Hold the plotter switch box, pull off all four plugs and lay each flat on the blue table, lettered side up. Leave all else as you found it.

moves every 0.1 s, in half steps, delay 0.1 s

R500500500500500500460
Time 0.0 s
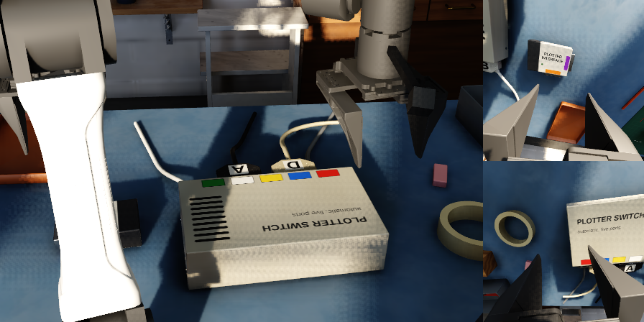C532 R544600409499600500402499478075 L445600414500600501402500478075

R489504502499508504460 L515502506
R472510507498520512460 L542508514500502500500
R457516507496532518460 L569512522
R452518510495536519467 L589516529500502500500
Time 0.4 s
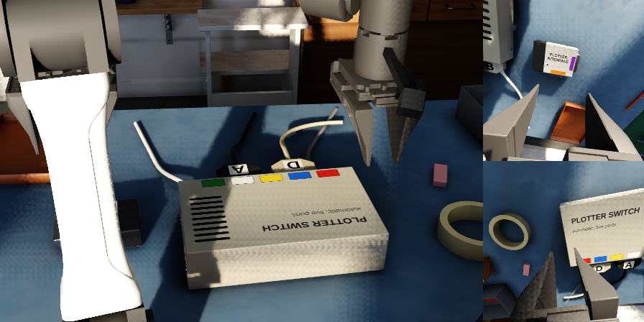C532 R540601409493600499401493489012 L452601417500600501402500479075

R450516509492536521500 L603518534500502500500
R452514510492536521500 L608520536500504500500
R452516510490536520500 L610520537499504502500
R450518509490536520500 L609522534499504502500
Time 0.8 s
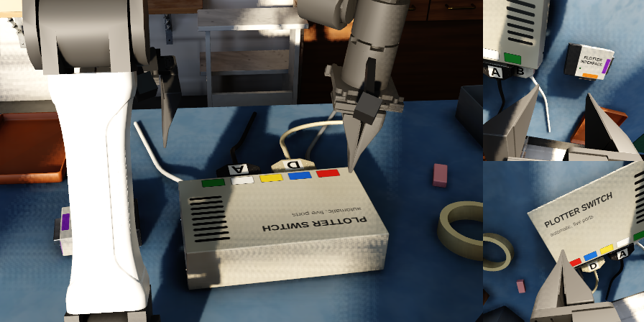C532 R531605411481598497403481512000 L471604423500600500402500482075

R452518508489534519500 L609522534
R459518506489528517500 L606522536500504500500
R468518505491522514500 L599524533
R473520503492518510500 L588530529
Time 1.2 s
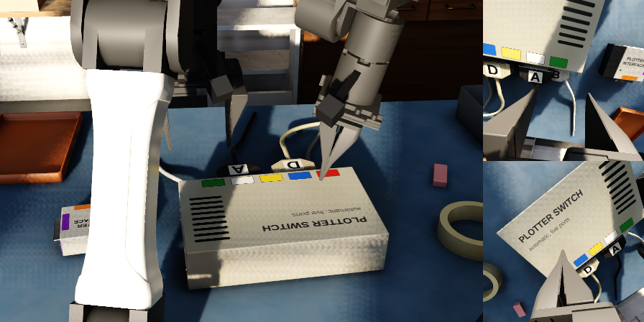C532 R524608412470595495408473530000 L489608429500600500401500484075

R482520502495512507500 L561532519
R491520501 L533530510
R496516500 L513522505500502500500
hold
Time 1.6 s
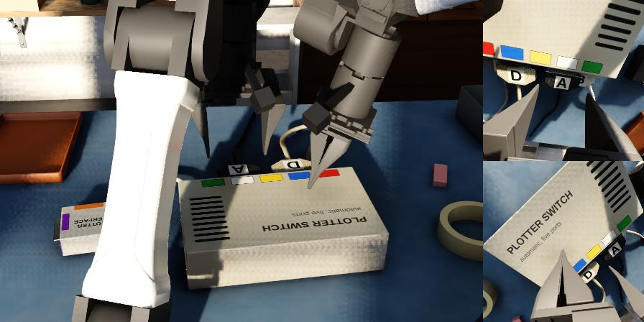C532 R521611412467594495412471536000 L499613433500600500401500485075

hold
hold
R494510498496502505500 L503516499499498497500
R493516495495502507500 L503530497497496497500
R491516495495502507500 L503536497500496496500
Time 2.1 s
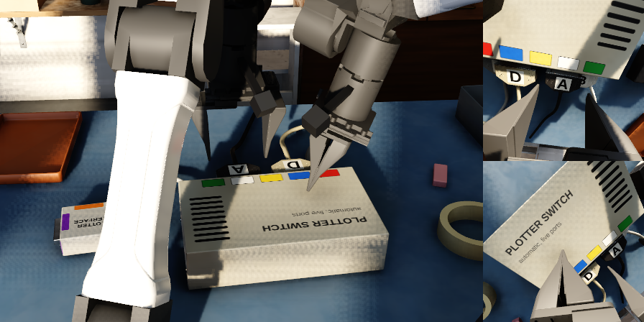C532 R521613412465594494412470537000 L500615433501600500401501484075

R495514496 L501534498
R507520498499504497500 L500530500501498498500
R519528501500504489500 L502520501
R521530501501502485500 L502512501
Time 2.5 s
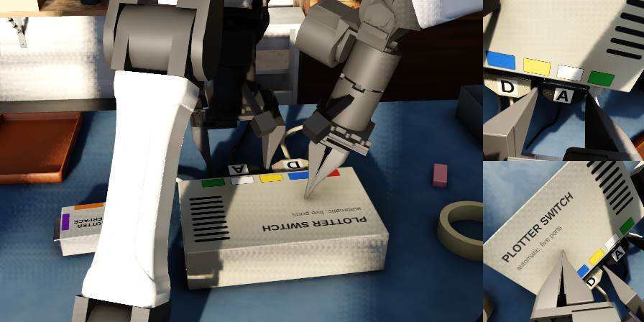C532 R520614411463593493413468538000 L500621432502600499401502483075

R521528501
hold
hold
R540542502503502475500 L502502501500498500460
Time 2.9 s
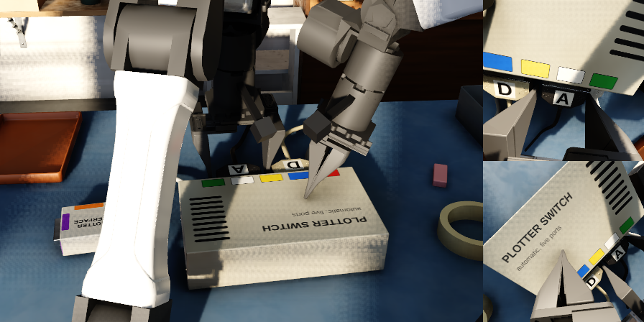C532 R520615411463593493413468538000 L500622432502600499401502483075

R557556502504502465500 L501502503500498500460
R570568501505502459500 L501502503501500498460
R581572501505500453500 L502502507503500499490
R585568489501498451500 L501502530513504499490
R588560475495496451500 L499504559526510499490
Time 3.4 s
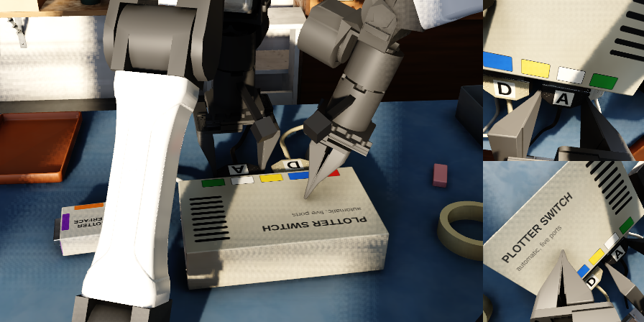C532 R522617411465593492412471538000 L500622432502600500402502483061

R595558463489494449500 L499502587539514500500
R600556450484492447500 L499498617553516501500
R603554441480490445500 L497494644565516503500
R607552436478490445500 L497488668576514503500
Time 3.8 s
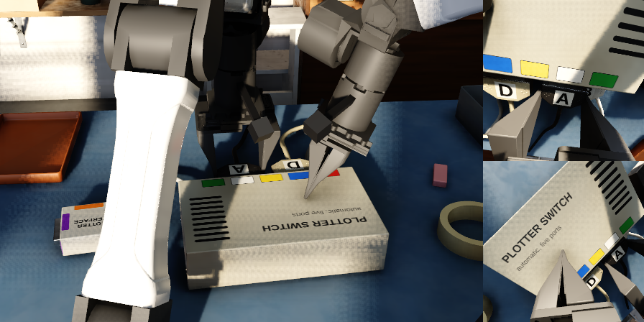C532 R522617410465593491412471538000 L500622433503600501401503488061

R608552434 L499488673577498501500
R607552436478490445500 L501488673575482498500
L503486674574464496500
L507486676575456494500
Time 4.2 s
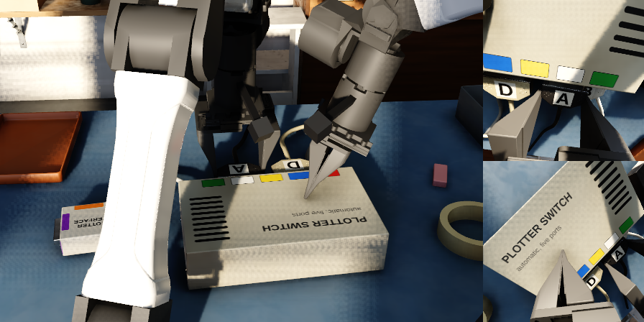C532 R522617410465593491412471538000 L499622434502600502402502480061

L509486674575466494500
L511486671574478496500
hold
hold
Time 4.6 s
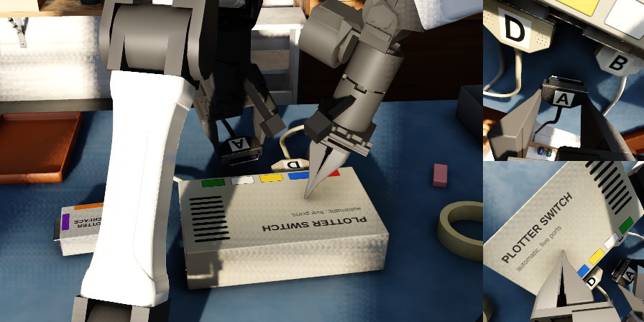C532 R521617410465593491412471538000 L500621451501596528406510468062

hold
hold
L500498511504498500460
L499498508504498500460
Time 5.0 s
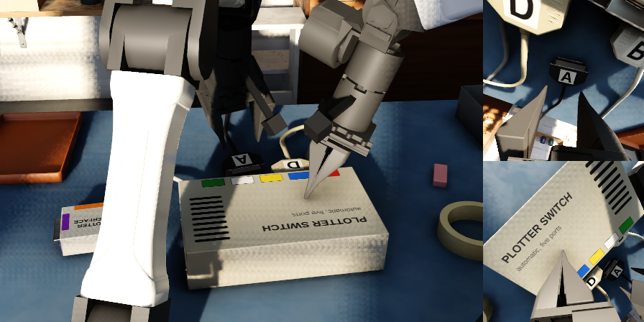C532 R521617410465593491412471538000 L500621455501594533406512468047

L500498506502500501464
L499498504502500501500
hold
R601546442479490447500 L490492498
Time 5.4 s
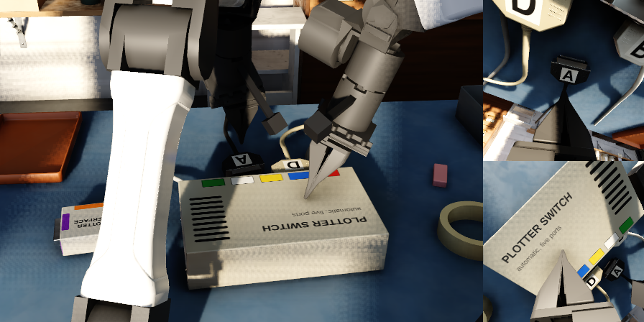C532 R521617410465593491412471538000 L500621456502594534406513468000

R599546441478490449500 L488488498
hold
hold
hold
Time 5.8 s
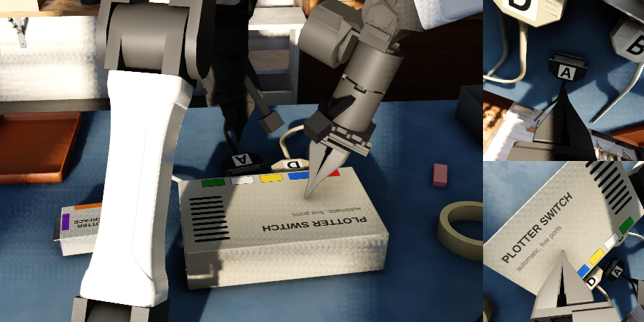C532 R521617410465593491412471538000 L499619456501594534406513468000

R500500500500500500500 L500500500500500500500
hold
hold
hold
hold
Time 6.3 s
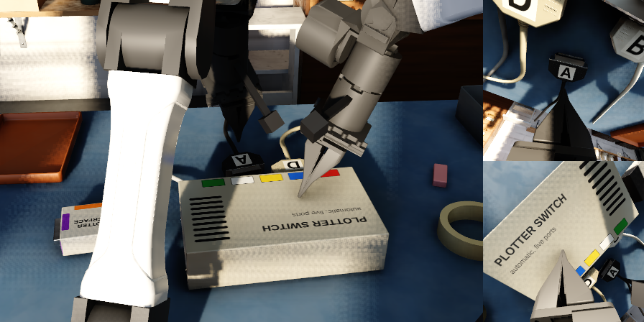C532 R518615412459591493415465538000 L499619456501594534406513468000

R527514485 L502504494493500502540
R532508482494498483500 L506510489486498503540
R535502481 L505514487479496505540
R537496482496500483500 L506514485479498505540
R531492486 L506512485482498504531
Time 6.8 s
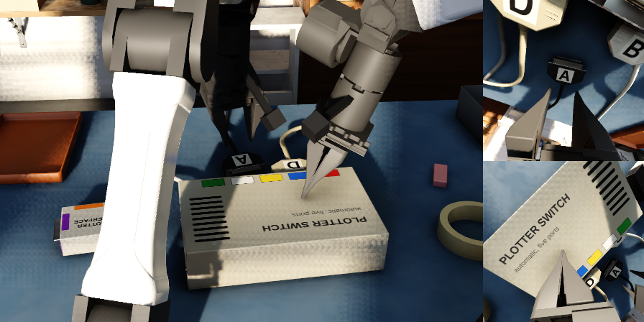C532 R521614411463593492413468539000 L500621454499597526406508466055

R522490491497500490500 L505510487486498503500
L504508491488498504500
R505496498 L503506493
L501504496495498502500
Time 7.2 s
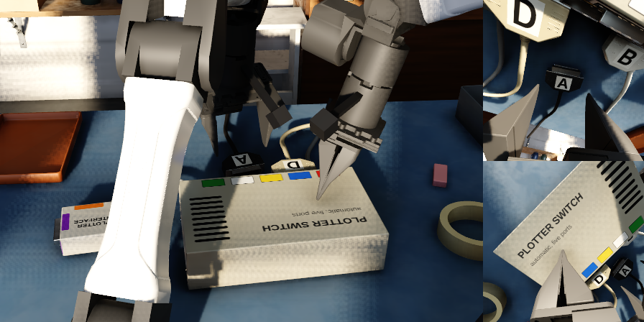C532 R524613409468594491412474539000 L501622452497598517406504465075

hold
hold
hold
L502518494
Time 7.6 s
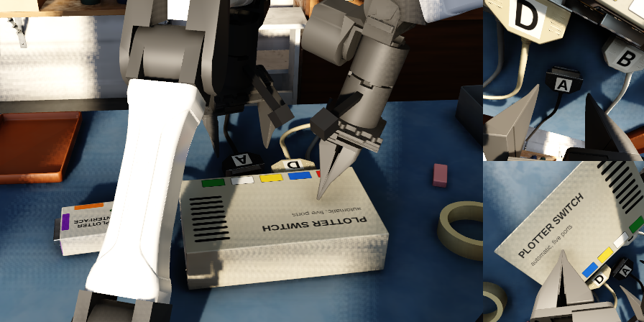C532 R524613409468594491412474539000 L501623452497599516406503465075

L504534491497502501500
L502540494
L500532500
L500522500502500501500
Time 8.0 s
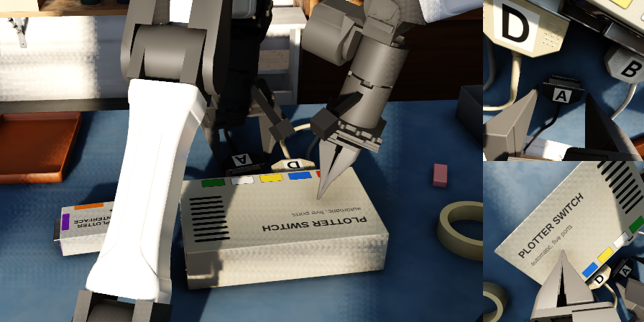C532 R524613409468594491412474539000 L501629451497599515406502465075

L500512500
hold
hold
L501498503502500501460
L501500503502500501460
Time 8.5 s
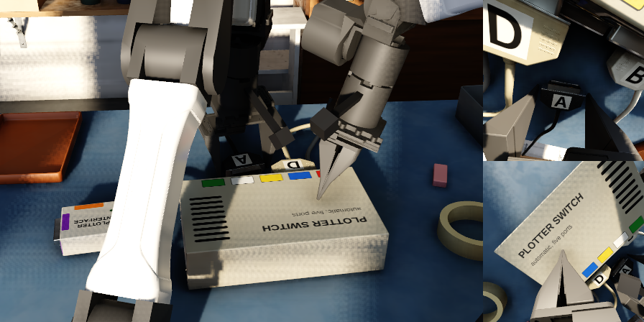C532 R524613409468594491412474539000 L501630450497599515406502465075

L501500503503500499460
L499500502503500499490
L499500502500500500490
L501500503500500500490
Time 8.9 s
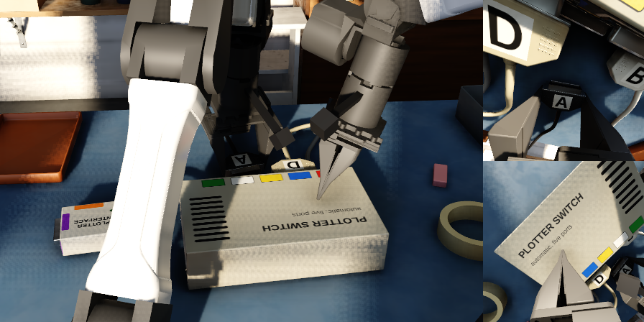C532 R524613409468594491412474539000 L501630450497599515406503465061

L501492503
L499478502
L500472500
L501472498
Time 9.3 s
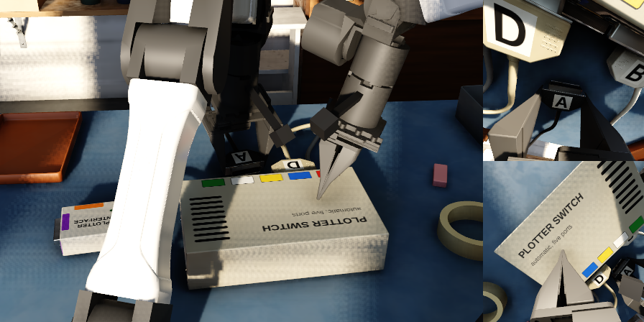C532 R524613409468594491412474539000 L501628451497599516406503465061

L501480498
hold
hold
hold
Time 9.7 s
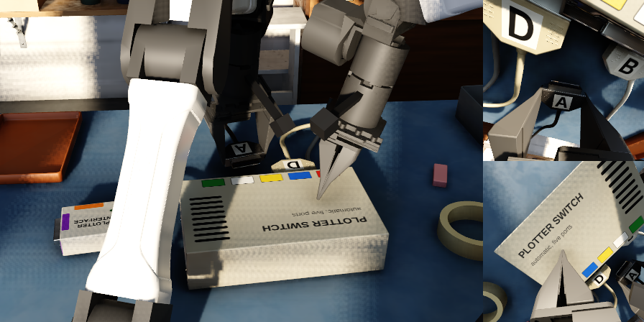C532 R524613409468594491412474539000 L502625451497599515406502466061

L488472498502500501500
L472452494504498501500
L447442487506498502500
L423448482507498503500
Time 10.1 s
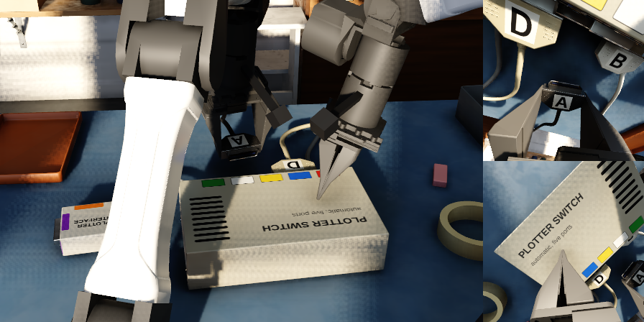C532 R524613409468594491412474539000 L498620450497599517406503465061

L405464475509498504500
L397482472511498504500
L393492473511498504500
L392500474511498504500
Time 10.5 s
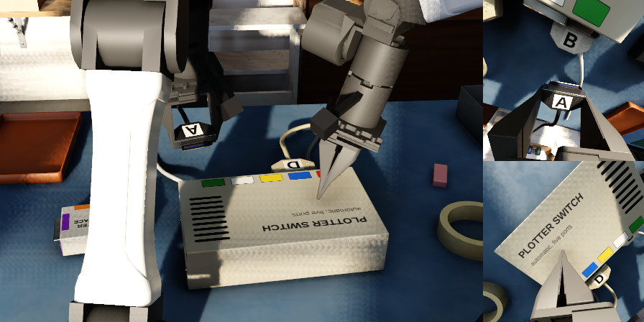C532 R524613409468594491412474539000 L478614444494597522407503463061

L397512474506498502500
L405528475498498499500
L428550481489498496500
L459562491481500493500
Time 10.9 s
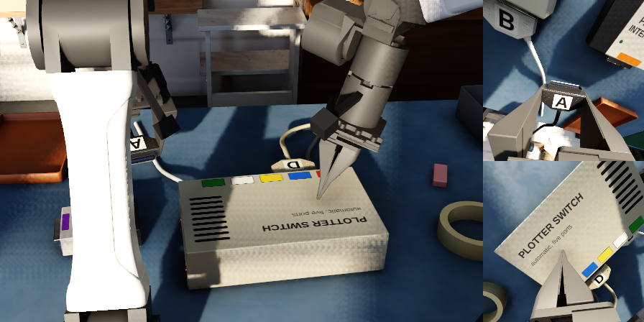C532 R524613409468594491412474539000 L461619439493597521408502462061

L480564497480500490500
L492552499482502491500
L499538497486502493500
L503528499491502496500
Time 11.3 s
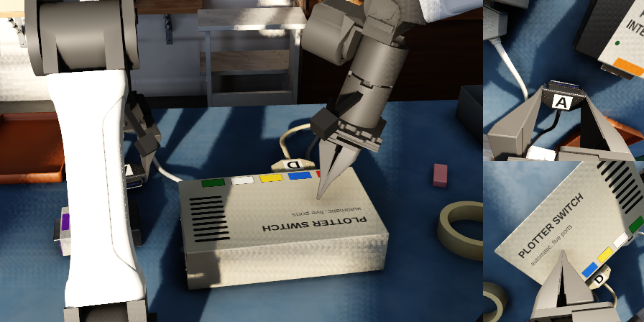C532 R524613409468594491412474539000 L458629439499600510408502462061

L503516499494500498500
hold
hold
R497488501502498501500 L502506501498500499514
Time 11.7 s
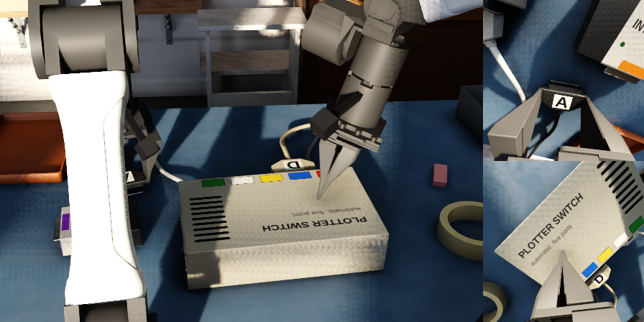C532 R524613409468594491412474539000 L458631438499600508408502462061

R491480501 L502500501
R480476503504500501500 L500480500
R469480503503500503500 L503452499
R464486504503500503500 L517426496498504499500
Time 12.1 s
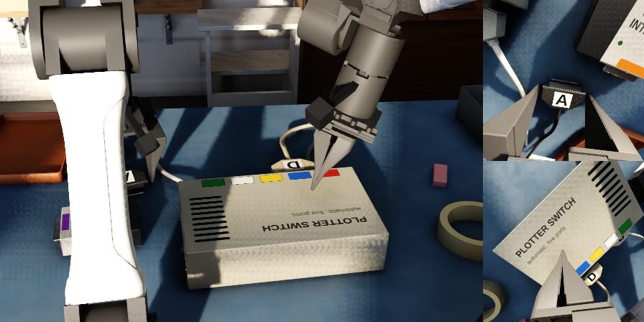C532 R520609409466594492412471538000 L458627438499600507408502462075

R464490504503500503500 L533412491498506499500
R464494504501502503500 L561426485496512499500
R466500504501502503500 L588444477494516498500
R473510503 L602464472493520497500
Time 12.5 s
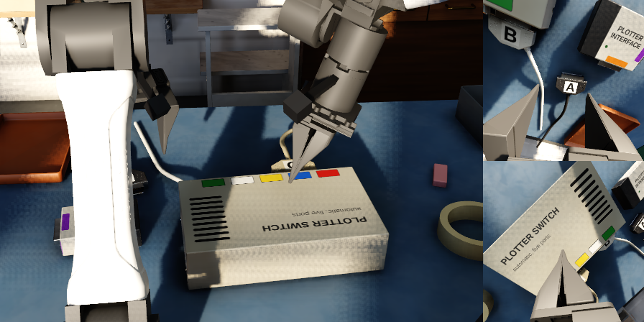C532 R514607410463593493413468538000 L466615437500600505406502467075

R482518502502500501500 L605476471493520497500
R489516502 L597490475493518497500
R494512504 L585502479494514498500
R497510503 L554512486497510497500
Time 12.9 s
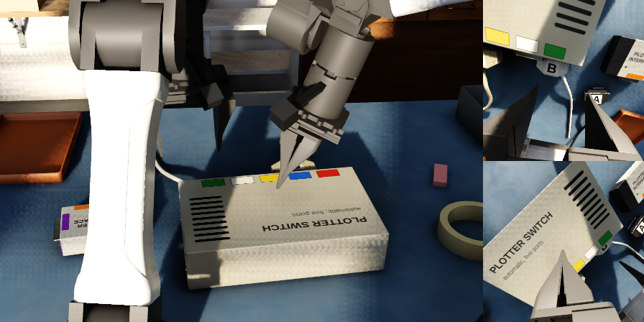C532 R511610410463593494413468537000 L485612432502600500402502479075

R499508502500502500500 L524518492
R499504502 L508514496
L503506499500500500500
R499502502
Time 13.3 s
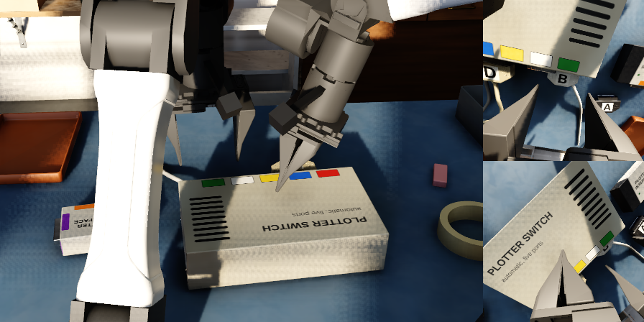C532 R511611410463593494413468538000 L490614431503600499402503483075

hold
L502502501
R499510502 L502520501
R499520502 L500540500504498501500
R499524502 L500554500
R501522503 L500556500
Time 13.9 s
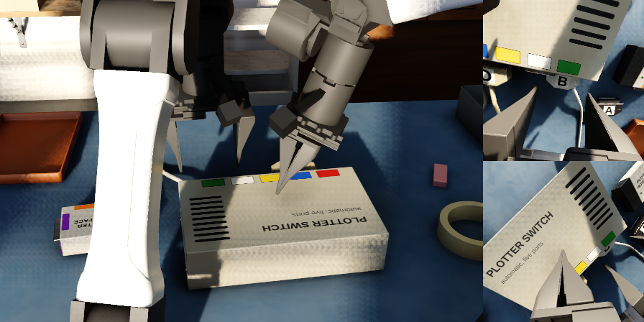C532 R511613410463593494413468538000 L490619431502600500402502482075

R511528500501502492500 L502548501503500499500
R521534501501502485500 L502540501
R525532503 L500526500
R523530502501502485500 L500512500
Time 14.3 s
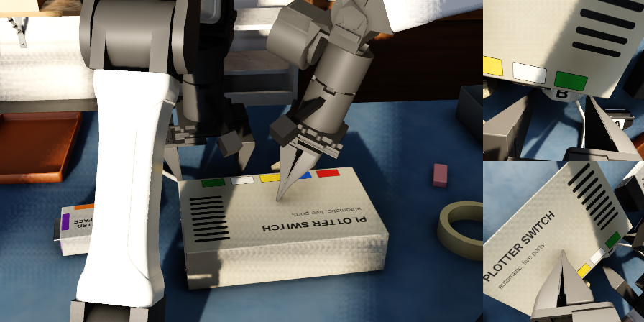C532 R511615410463593494413468538000 L490628431503600501402503482075

R523530502
hold
R526532504504502482500 L500504500500500500460
R544546502504500474500 L502504501500500500460
R563560502505500463500 L502502501500500500460
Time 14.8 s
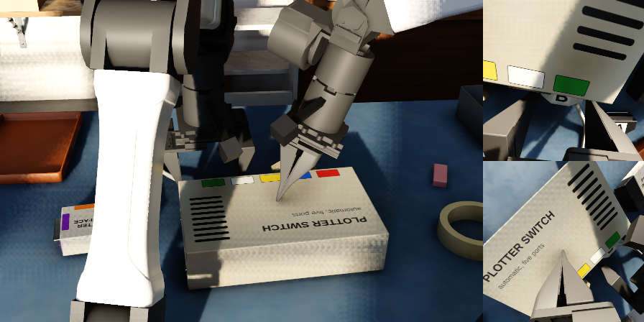C532 R511615410463593493413468538000 L490628431503600501402503482066

R578572502506500455500 L498502499499500502490
R587578501508500450500 L498502506502502501490
R592574490503498448500 L497502531513506500490
R596566476498494448500 L496502561526510504500
R602562461491492445500 L498500591541514505500
R608560451487490444500 L495496622554516505500
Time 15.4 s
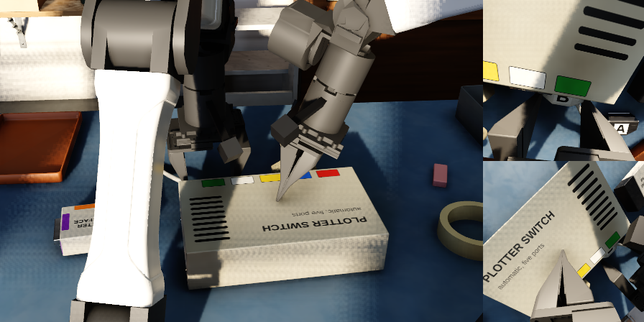C532 R513617409465593492412470538000 L490628431503600502401503484061

R612558442481490442500 L493490649566516506500
R614556436479488441500 L492482674577512505500
R616556437 L493482677578496504500
R616556437 L495482678577476501500
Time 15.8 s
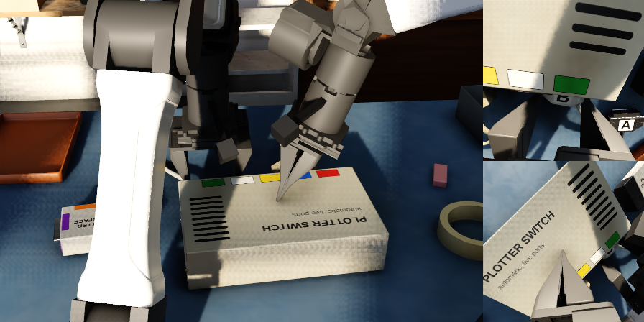C532 R513617408465593492412471537000 L490628432503600504401504491061

L497482678576460497500
R616556437477488442500 L502480678576456497500
L503482674576466497500
L504484615
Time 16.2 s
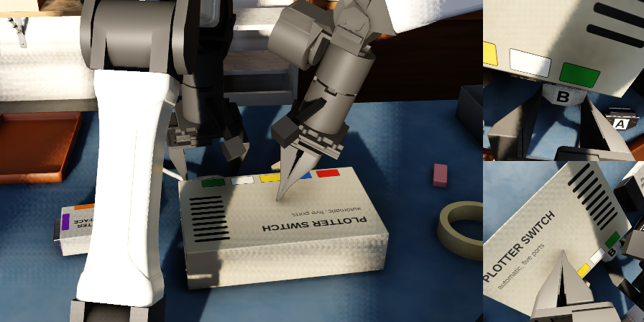C532 R513617408465593492412470537000 L490627446501597522404507472061

hold
L498492523510496502500
L499494515
hold
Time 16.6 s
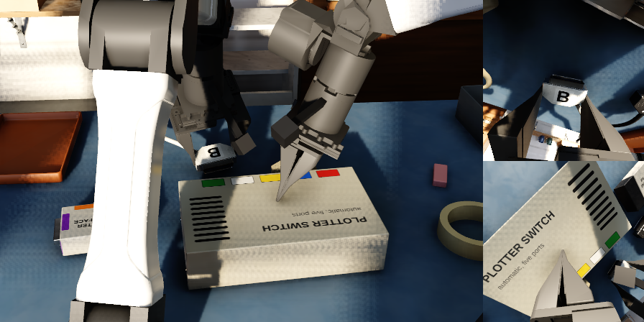C532 R513617409465593492412470537000 L490626454500594535406512469061

hold
R597542447482490452500 L501500496493504502500
R578530459486494463500 L502502484482510504500
R558518471489496472500 L502508473473514505500
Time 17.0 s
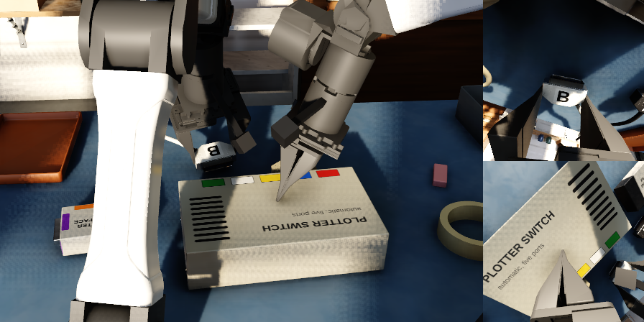C532 R513617409465593492412470537000 L490626454500594534406512469061

R542514479493498480500 L505512470469516503500
R525504490497500490500 L506514472470514501500
R513494499499502497500 L504516478472512500500
R510478502501500496500 L504516484477508498500
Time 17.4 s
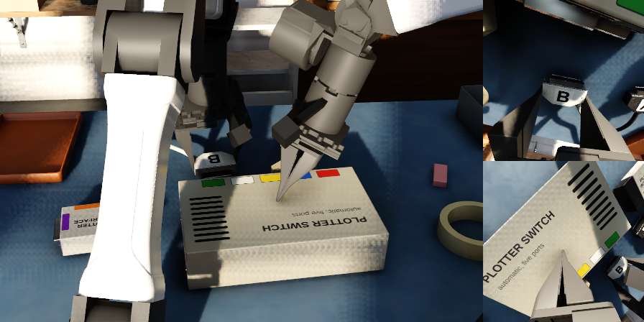C532 R512614409462592494414466537000 L491628449501599515403504476061

R512464507502496494500 L504516491484504498500
R511464515507492492500 L502512494488502498500
R509474521512488492500 L501510498492502499500
R509490522512490492500 L503506499494502498500
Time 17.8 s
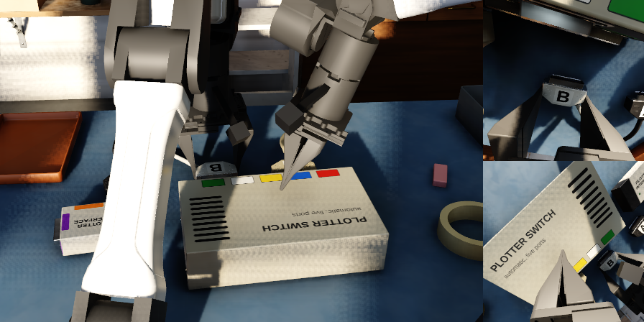C532 R513609411463593495412467535000 L491630447502600504402503479061

R507498520511490493500 L501506498
hold
hold
hold
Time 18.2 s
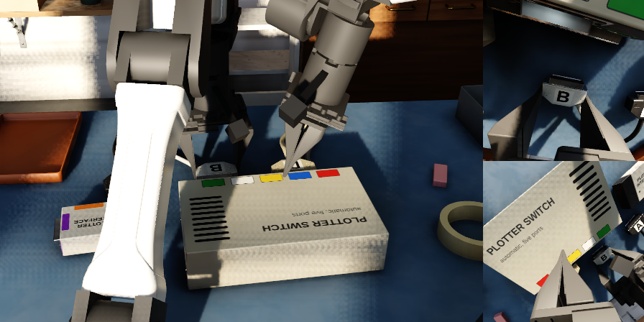C532 R514607414466594499409468528000 L491630447502600503402503479061

R519498524502502494540 L501506498498500499514
R539492551505506493540 L501502498
R556486572508508490540 L503478499
R565484584509508488540 L501448496499500497500
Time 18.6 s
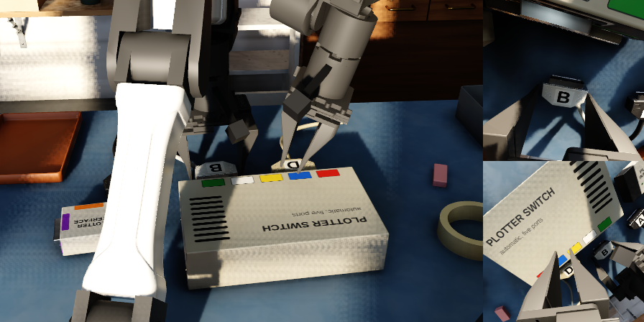C532 R516607419468595501409469529031 L491631447502600502402503479075

R570480592512506485526 L506424483498494493500
R571484595515500484500 L513410464499488487500
R555490581514490480500 L518422451501482481500
R535498560515480476500 L523444445500480477500
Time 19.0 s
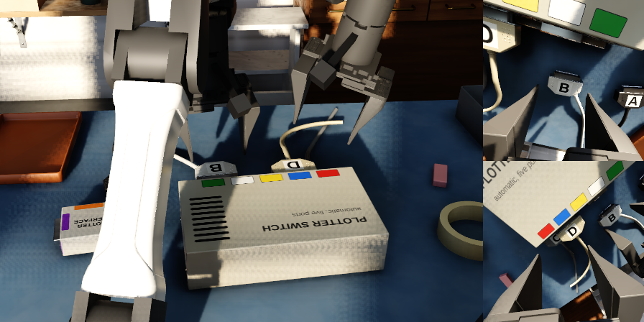C532 R530603438477597511408475529075 L493616443508600502404508475075

R511506532513474477500 L525464439499478474500
R492510510510474480500 L526474437500476472500
R478512492507474486500 L528478431498474471500
R468514484507474488500 L530480432497474469500
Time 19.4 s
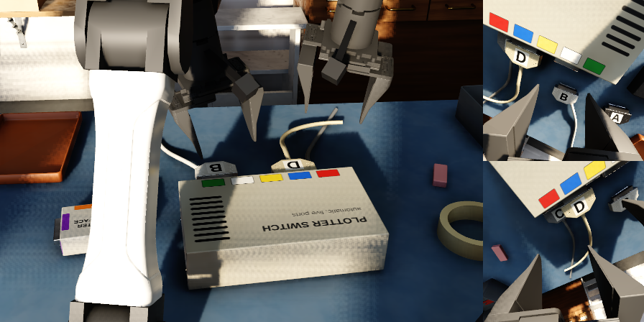C532 R531604443488598516402486513075 L497610431524597504411523461075

R465514478504476489500 L530480432496474471500
R466514477504478491500 L527480433496474471500
R472514479503482493500 L525484439495478473500
R473516481504484495500 L520490446494480476500
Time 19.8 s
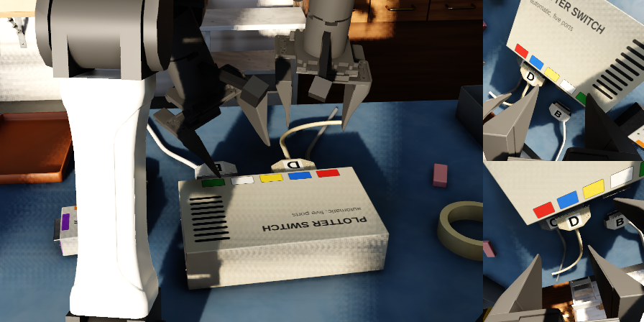C532 R525606440490598518400490500075 L502607420539592506423536448075

R471522481504482495500 L518496458494484481500
R470528482504482495500 L515502467496488483500
R479528488504486495500 L510512478498492489500
R488526493502492494500 L506516489
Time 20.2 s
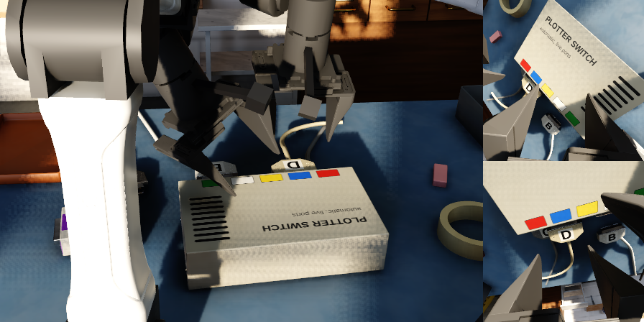C532 R519610436491598519401494488075 L506606411551586508435544439075

R494518498 L503512497
hold
hold
hold
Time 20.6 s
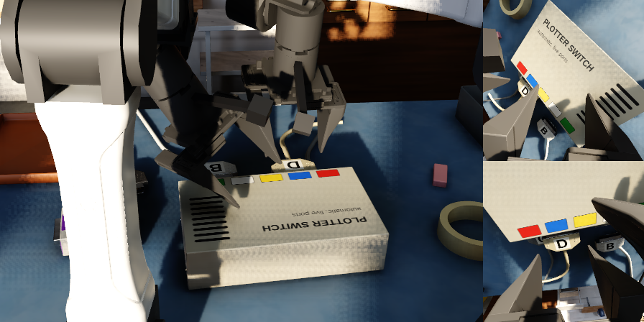C532 R518612435493598519401495486075 L506608410551585508436545438075

R503520503498498499500 L502498501501500498460
R504536501494498498500 L502502501501500498460
R502538501 L499516502500500500460
R502532501 L497530503498500499460
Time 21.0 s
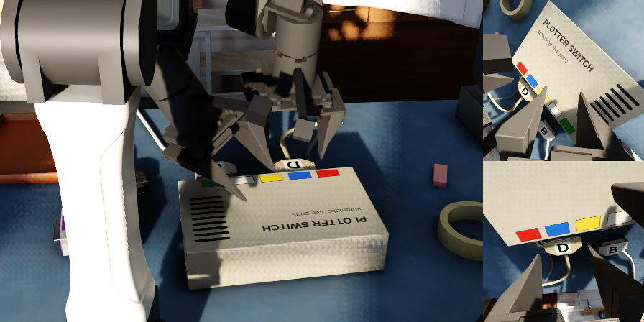C532 R518616435493598517401496485075 L506608410552585508436545438040

R500528500 L497536503
R500518500 L497532501
hold
L500508500
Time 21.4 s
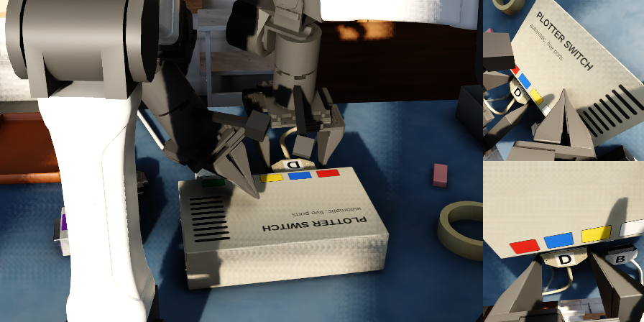C532 R519621435494598517401497486075 L506614410552585507436544437000

hold
hold
R497498501499498502460 L479526499499502515500
R497498501499498502460 L458548497500502530500
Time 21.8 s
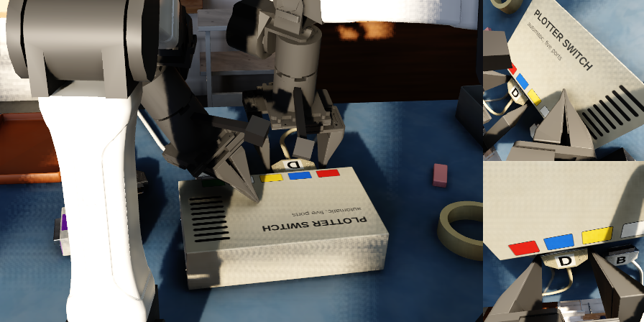C532 R519622435494598516401497485073 L505615410551585507436544437000

R497496501499498502460 L448558496499502538500
R500496504502498501490 L441564491497504542500
R495494524512496502490 L442562478491504541500
R487492546521494506490 L444554466486508542500
R478488569531490509500 L446552450480508542500
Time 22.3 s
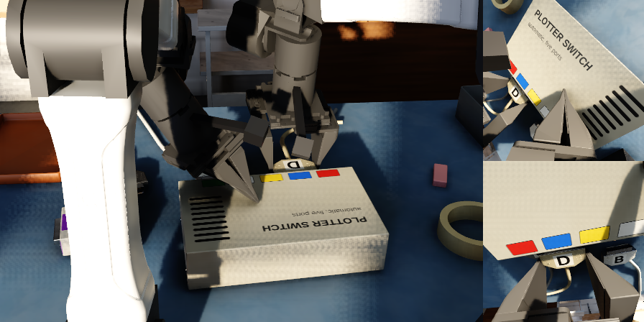C532 R518622436493598517401495485061 L505617409551586506435542436000

R471484589543490512500 L444548438474510540500
R463478610552492515500 L444548428470510540500
R458474629559498518500 L445546419466512539500
R458472636559514520500
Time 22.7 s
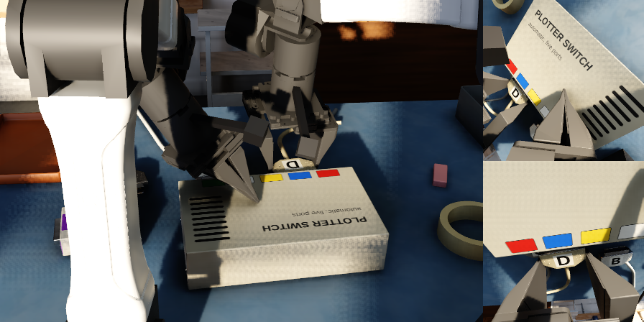C532 R518621437491598518402495479061 L505616408551586505436542436000

R456470639559532524500 L445544419
R457468644558548528500
R455468648559554531500
R451468646562546530500
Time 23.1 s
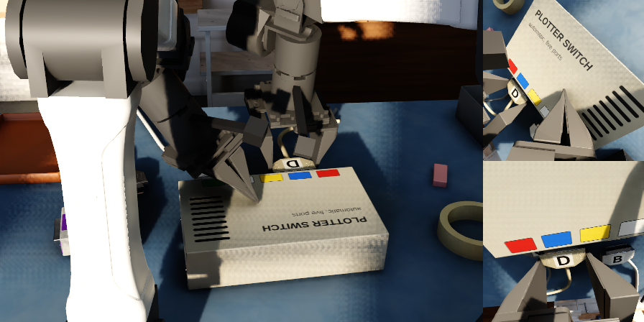C532 R518621438492598518401495487061 L505617408551586505436542436000

hold
hold
hold
hold
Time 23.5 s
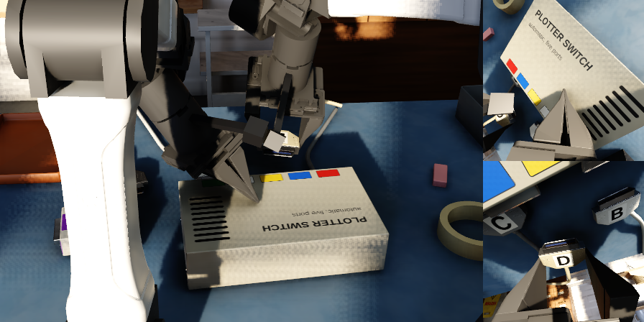C532 R513619454488590542401485503061 L505617408551586505436542436000

hold
hold
hold
hold
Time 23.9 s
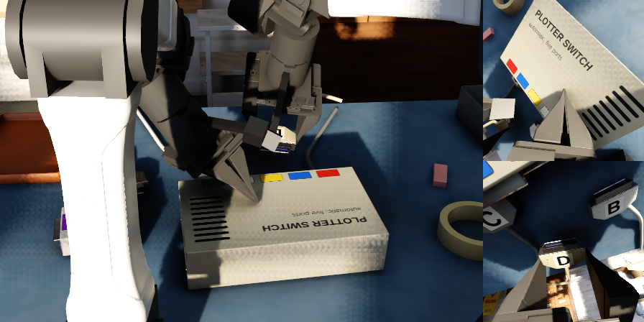C532 R512618455487589544401484503061 L505617408551586505436542436000

R519476511504506500500 L458530441475510531500
R543464516 L472516462484506520500
R574464519504506495500 L483504483494504511500
R594476518503506493500 L494490498501502503500
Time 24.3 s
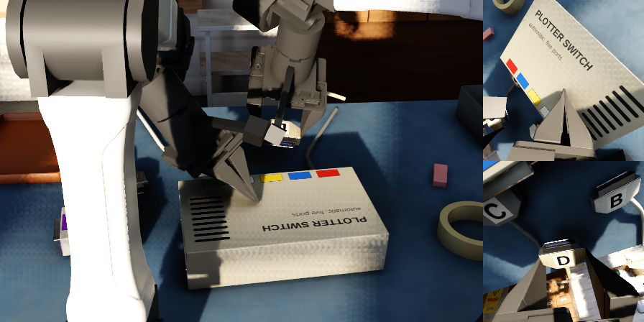C532 R517615457488589545401485505061 L506615409552585506436544437000

R606486519504506491500 L502474501500502504500
R614492521504504491500 L508460501499502508500
R616498522504504491500 L521466501498500516500
R614506521499504491500 L535478504496500522500
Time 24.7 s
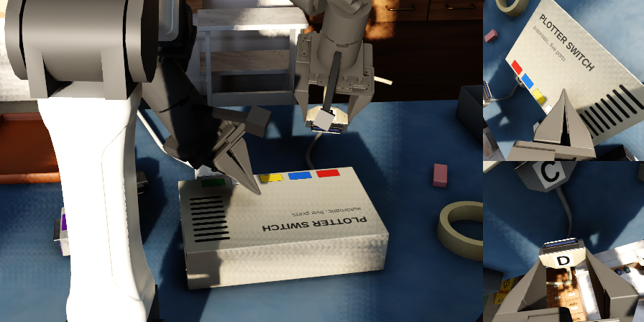C532 R535613460495589546401490508061 L507611410552585507435544438000

R602532519489504494500 L538492506496500522500
R581556513480502497500 L534504506497500520500
R548568508474500501500 L523516502497500514500
R520568503473498503500 L512520502496500509500
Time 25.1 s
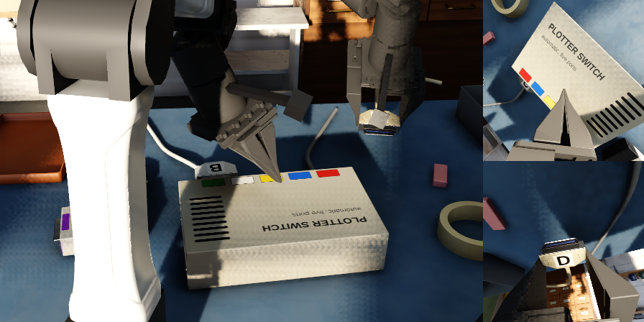C532 R555620463500593538401496511061 L514609411539592505430533437000

R506556502480498503500 L506516502
R502538501485498501500 L501508503
R502522501
R501510498496500500500
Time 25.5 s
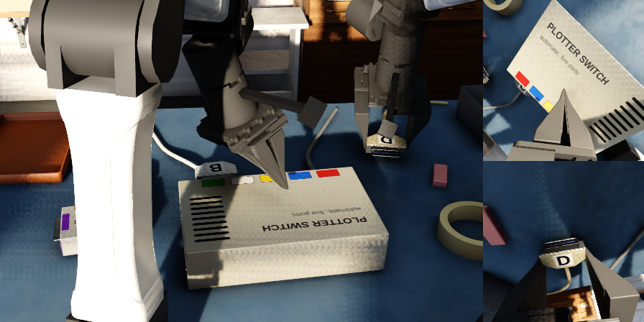C532 R557629464499596527401496511061 L515611411537593504429531437000

hold
hold
R500502500500500500514
hold
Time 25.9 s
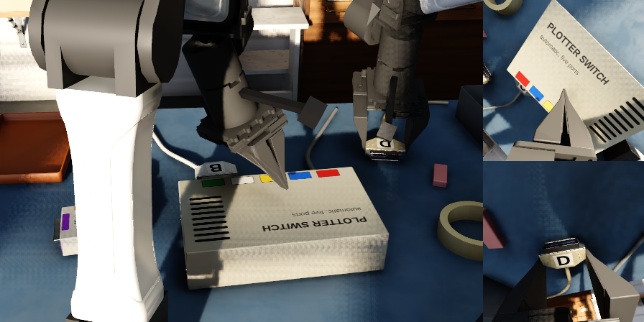C532 R557630464499597526401496511070 L515611411537593504429531437000

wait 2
R500498500
R500476500
R498452499
R488426491497496501500
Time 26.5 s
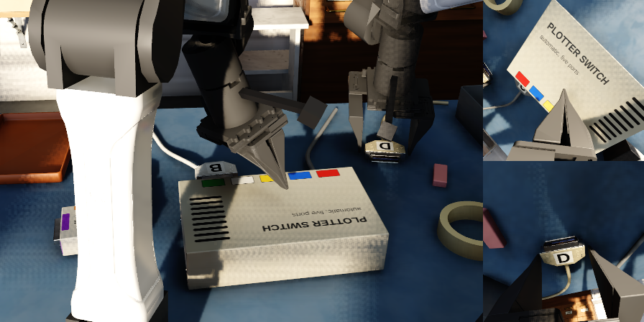C532 R557629464499597525401496511075 L515611411537593504429531437000

R477416481496494500500
R457426460494488500500
R438446443490484498500
R425466431487482500500
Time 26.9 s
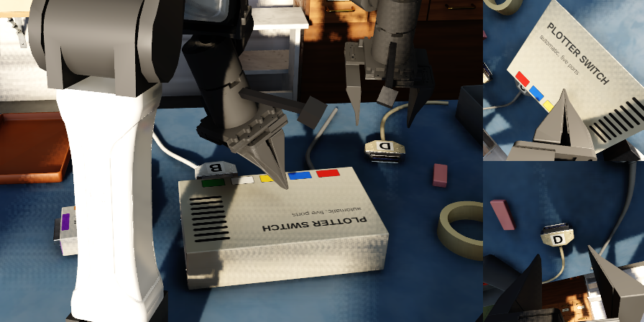C532 R553615460498597524400496507075 L515611411537593504429531437000

R422480430487482500500
R425488431489482500500
R431492438489482500500
R438496443491484501500
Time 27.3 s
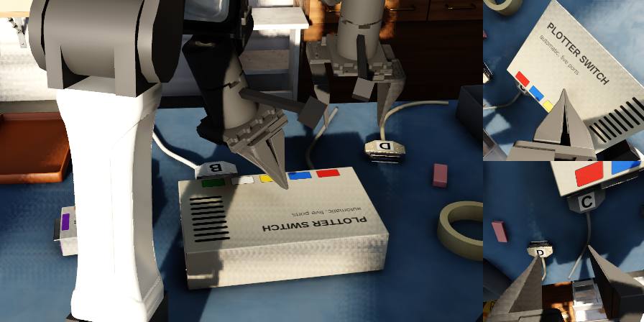C532 R539610448496599517400496495075 L515611411537593504429531437000

R444502449493488502500
R461514462493492502500
R477524476494494500500
R489520489496498499500
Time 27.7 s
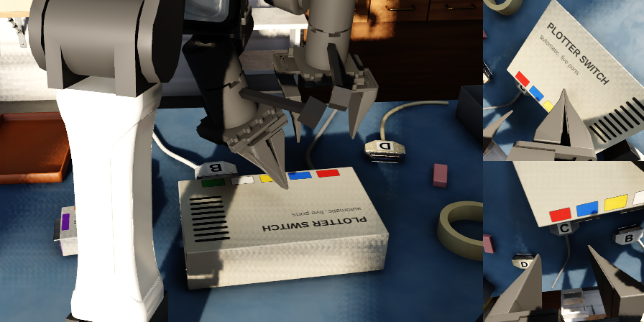C532 R529610439493599512401495486075 L515611411537593504429531437000

hold
hold
hold
R499524497492500499500 L499512502
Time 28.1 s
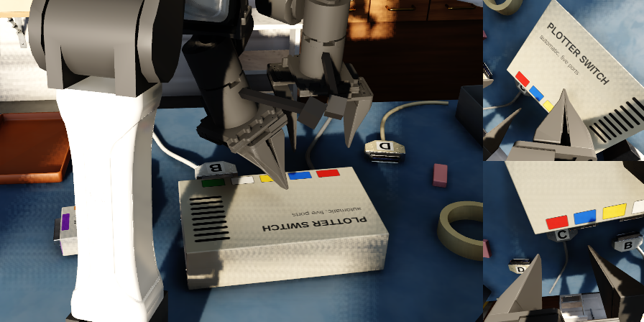C532 R527612437494599510401496485075 L515611411537593504429531437000

R500546496484502498500 L499522502
R500560494482500497500 L500524500
R500560496486500497500 L499520502
R499552497 L491520501500498506500
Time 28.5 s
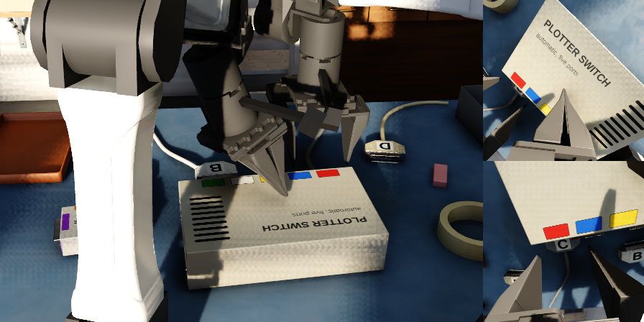C532 R527620437496600502401496486075 L515614411537593504429531437000

R501544498 L485522499500500511500
R501534498 L485518499500500511500
R501524498
hold
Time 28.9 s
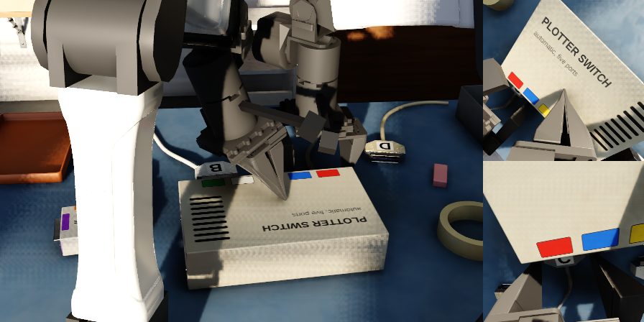C532 R528629436497600500401497486075 L514616411535593504429530437000

R497502501
hold
hold
R498498499499500502460 L473528498500500517500
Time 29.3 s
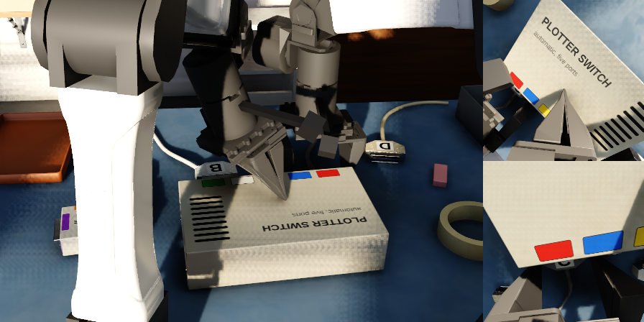C532 R528629436497600500401497486075 L514616411536593504429530437000

R498498499499500502460 L461538496499500525500
R500498500499500502460 L453546495496502533500
R498498506502500501490 L446552490495502537500
R490500526511506504490 L445550477490504537500
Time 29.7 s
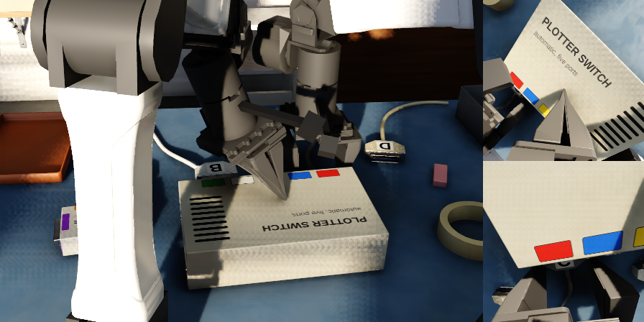C532 R528629436496600499401496487061 L514616411535594503428529436000

R478500552522512510490 L446544463485506535500
R469498578531520514500 L446540445478508535500
R459494604542526518500 L446536433472508534500
R450490628553530524500 L444534421468510535500
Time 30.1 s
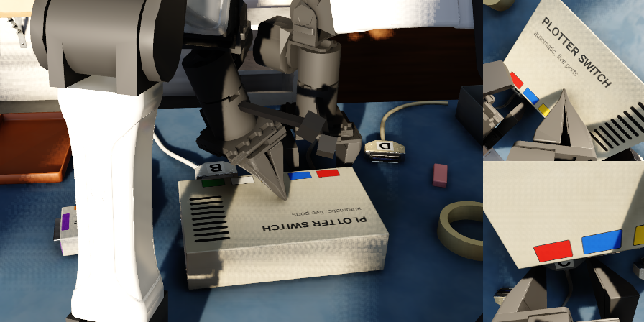C532 R528629437497600500400497491061 L514617410535594501428527436000

R442486649562530528500 L445532413463510535500
R442486649565512526500 L444530411
R443488641567490525500 L444530411461510535500
R446488638566474523500
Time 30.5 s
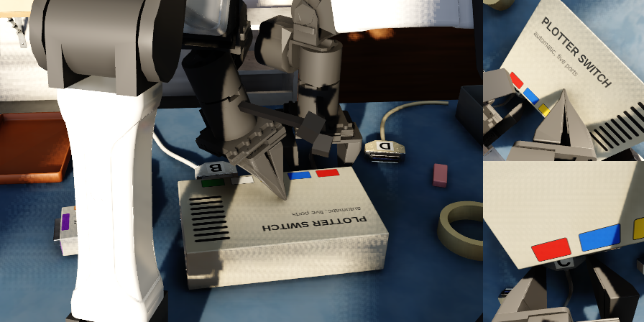C532 R528629439496600502400496492061 L514617410535594501428527436000

R450488633566470518500
R453488632566474518500
hold
R455490631
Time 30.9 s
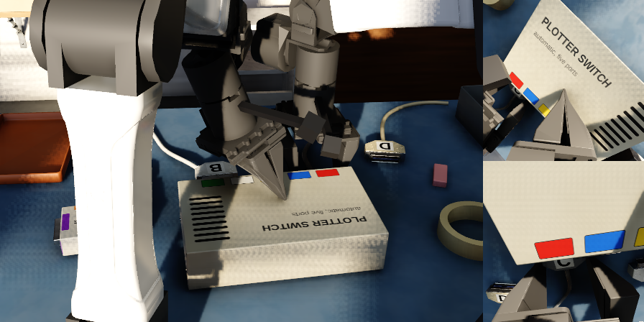C532 R527629439494600504402495481061 L514617410535594501428527436000

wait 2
R454488634559498520500
R451488637560506523500
R449488641560514523500
R448486645561524525500
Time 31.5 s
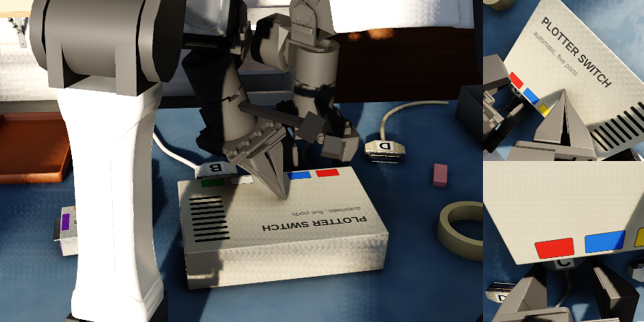C532 R527629439495600504402496482061 L514617410535594501428527436000

R445486646560538527500
R444486639556544527500
R466486568527530519500
hold
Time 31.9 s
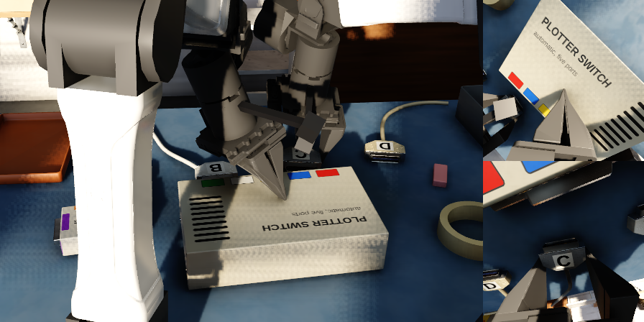C532 R521628456487595528401486501061 L514617410535594501428527436000

R494494515507506503500
R498496510
hold
hold
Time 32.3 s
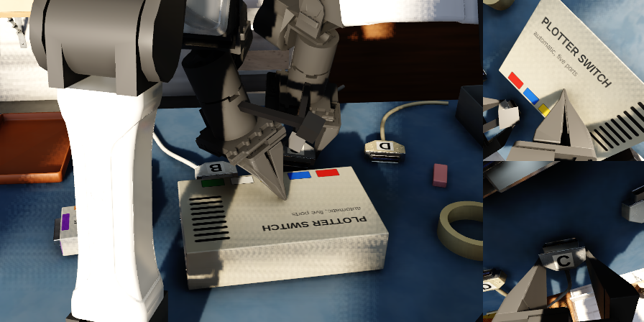C532 R520627457486594530401485503061 L514617410535594501428527436000

hold
hold
hold
hold
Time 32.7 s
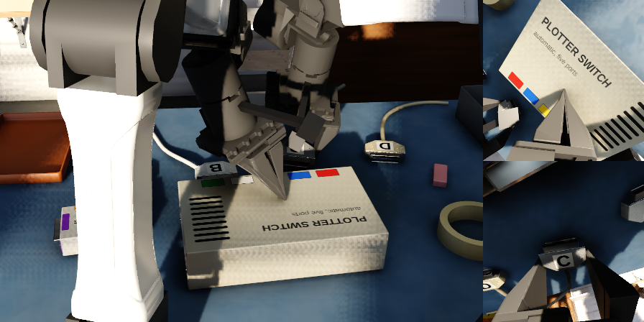C532 R520627457486594530401485503061 L514617410535594501428527436000

R506474500503496499500 L458518435472508524500
R517450496503488497500 L471506459484506515500
R530434488504478495500 L484496481493502506500
R541432481505470493500 L493488495500500500500
R549448478504464491500 L492466493503500499500
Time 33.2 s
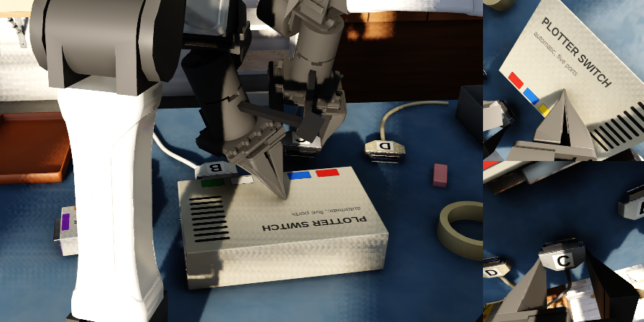C532 R524619456485594530401487493061 L514615411537593504429530436000

R550470474504462491500 L487442482
R550494476499464491500 L477424464
R545514476493466489500 L470414448
R537536482485470488500 L467418441
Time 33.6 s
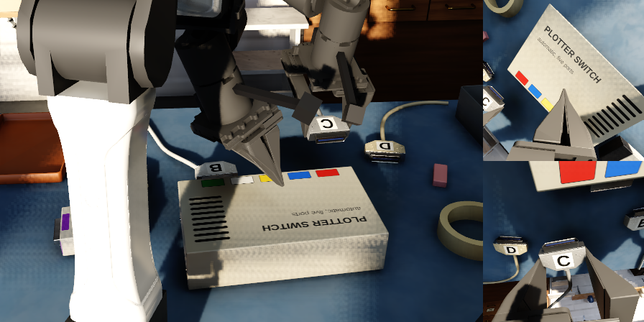C532 R532614452485595528404492473061 L512606409537593505429532437000

R526552486477478487500 L470434444
R515560493473486488500 L479464460
R508556496474492488500 L487490478
R503546497479496492500
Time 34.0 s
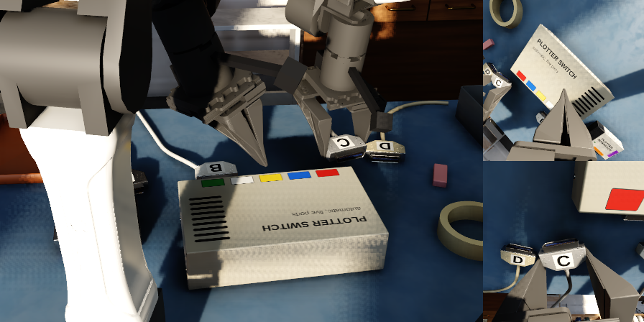C532 R537624449490599511409496459061 L507594399537593505429531437000

R503536497483498494500 L498502495
R501524498487498495500
R500516500491498496500
L500500500
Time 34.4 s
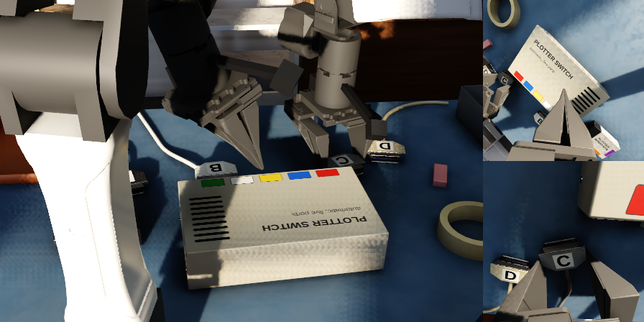C532 R538630449494600502409496459061 L506595398536593504429531436000

R501504498
hold
hold
R501502498498500499514 L495482490503500499540
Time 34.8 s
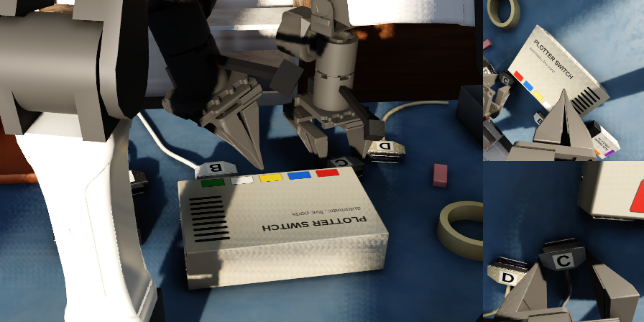C532 R538631449495600501409496459061 L506595398536593504429531436000

R501498498 L489464477505500498540
R501476498500500500500 L484448468506500496540
R503450497502500501500 L481442465506502496540
R515424489 L483446466506502496535
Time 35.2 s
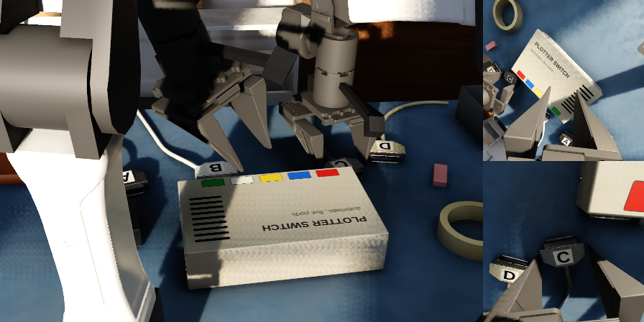C532 R538628449495600501409496459075 L504588394538592507430533437051

R526410478 L487456472
R530422471498500499500 L492474482503500497500
R530442471 L496488492
R526462478
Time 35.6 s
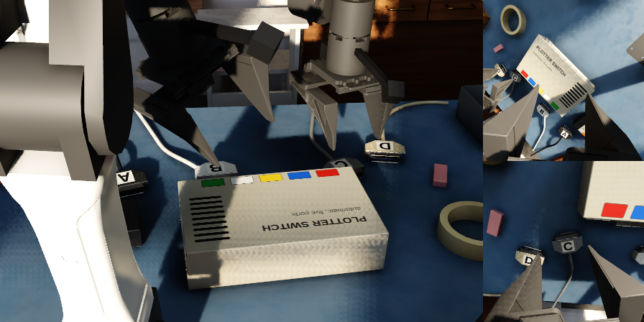C532 R543613444495600500409496459075 L502581389539592510430536438075

R517476483
R511486489
hold
R501496498500498500500
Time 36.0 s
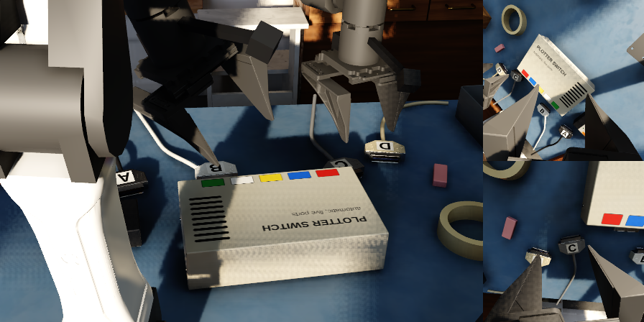C532 R545610442495600500409496459075 L502581389539592510430536438075

R500498500
hold
hold
hold
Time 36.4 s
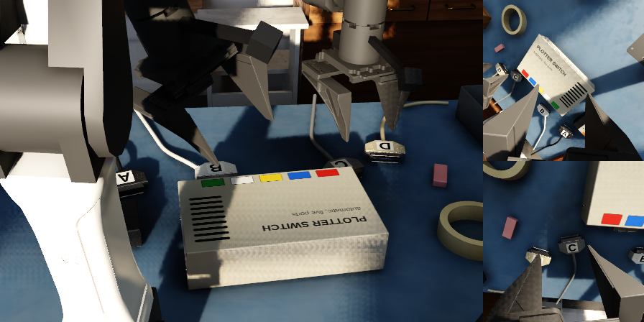C532 R545610442495600500409496459075 L502581389539592510430536438075

hold
hold
hold
hold
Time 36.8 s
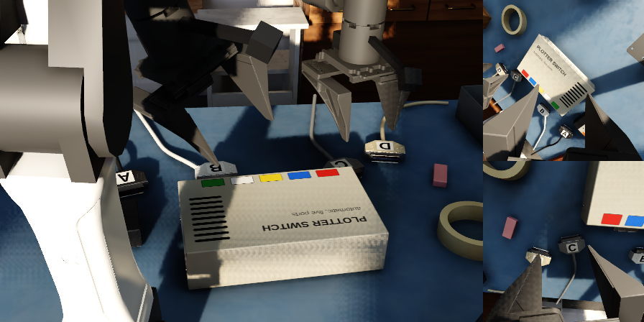C532 R545610442495600500409496459075 L502581389539592510430536438075

hold
hold
hold
hold
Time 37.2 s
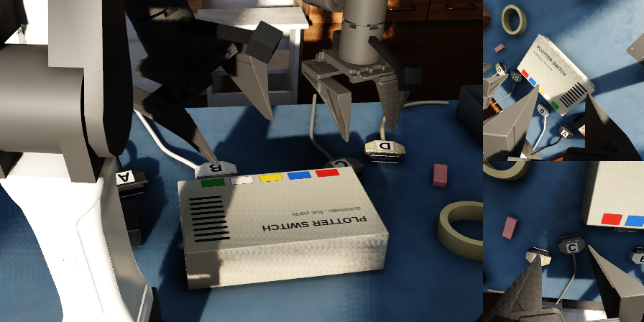C532 R545610442495600500409496459075 L502581389539592510430536438075

done
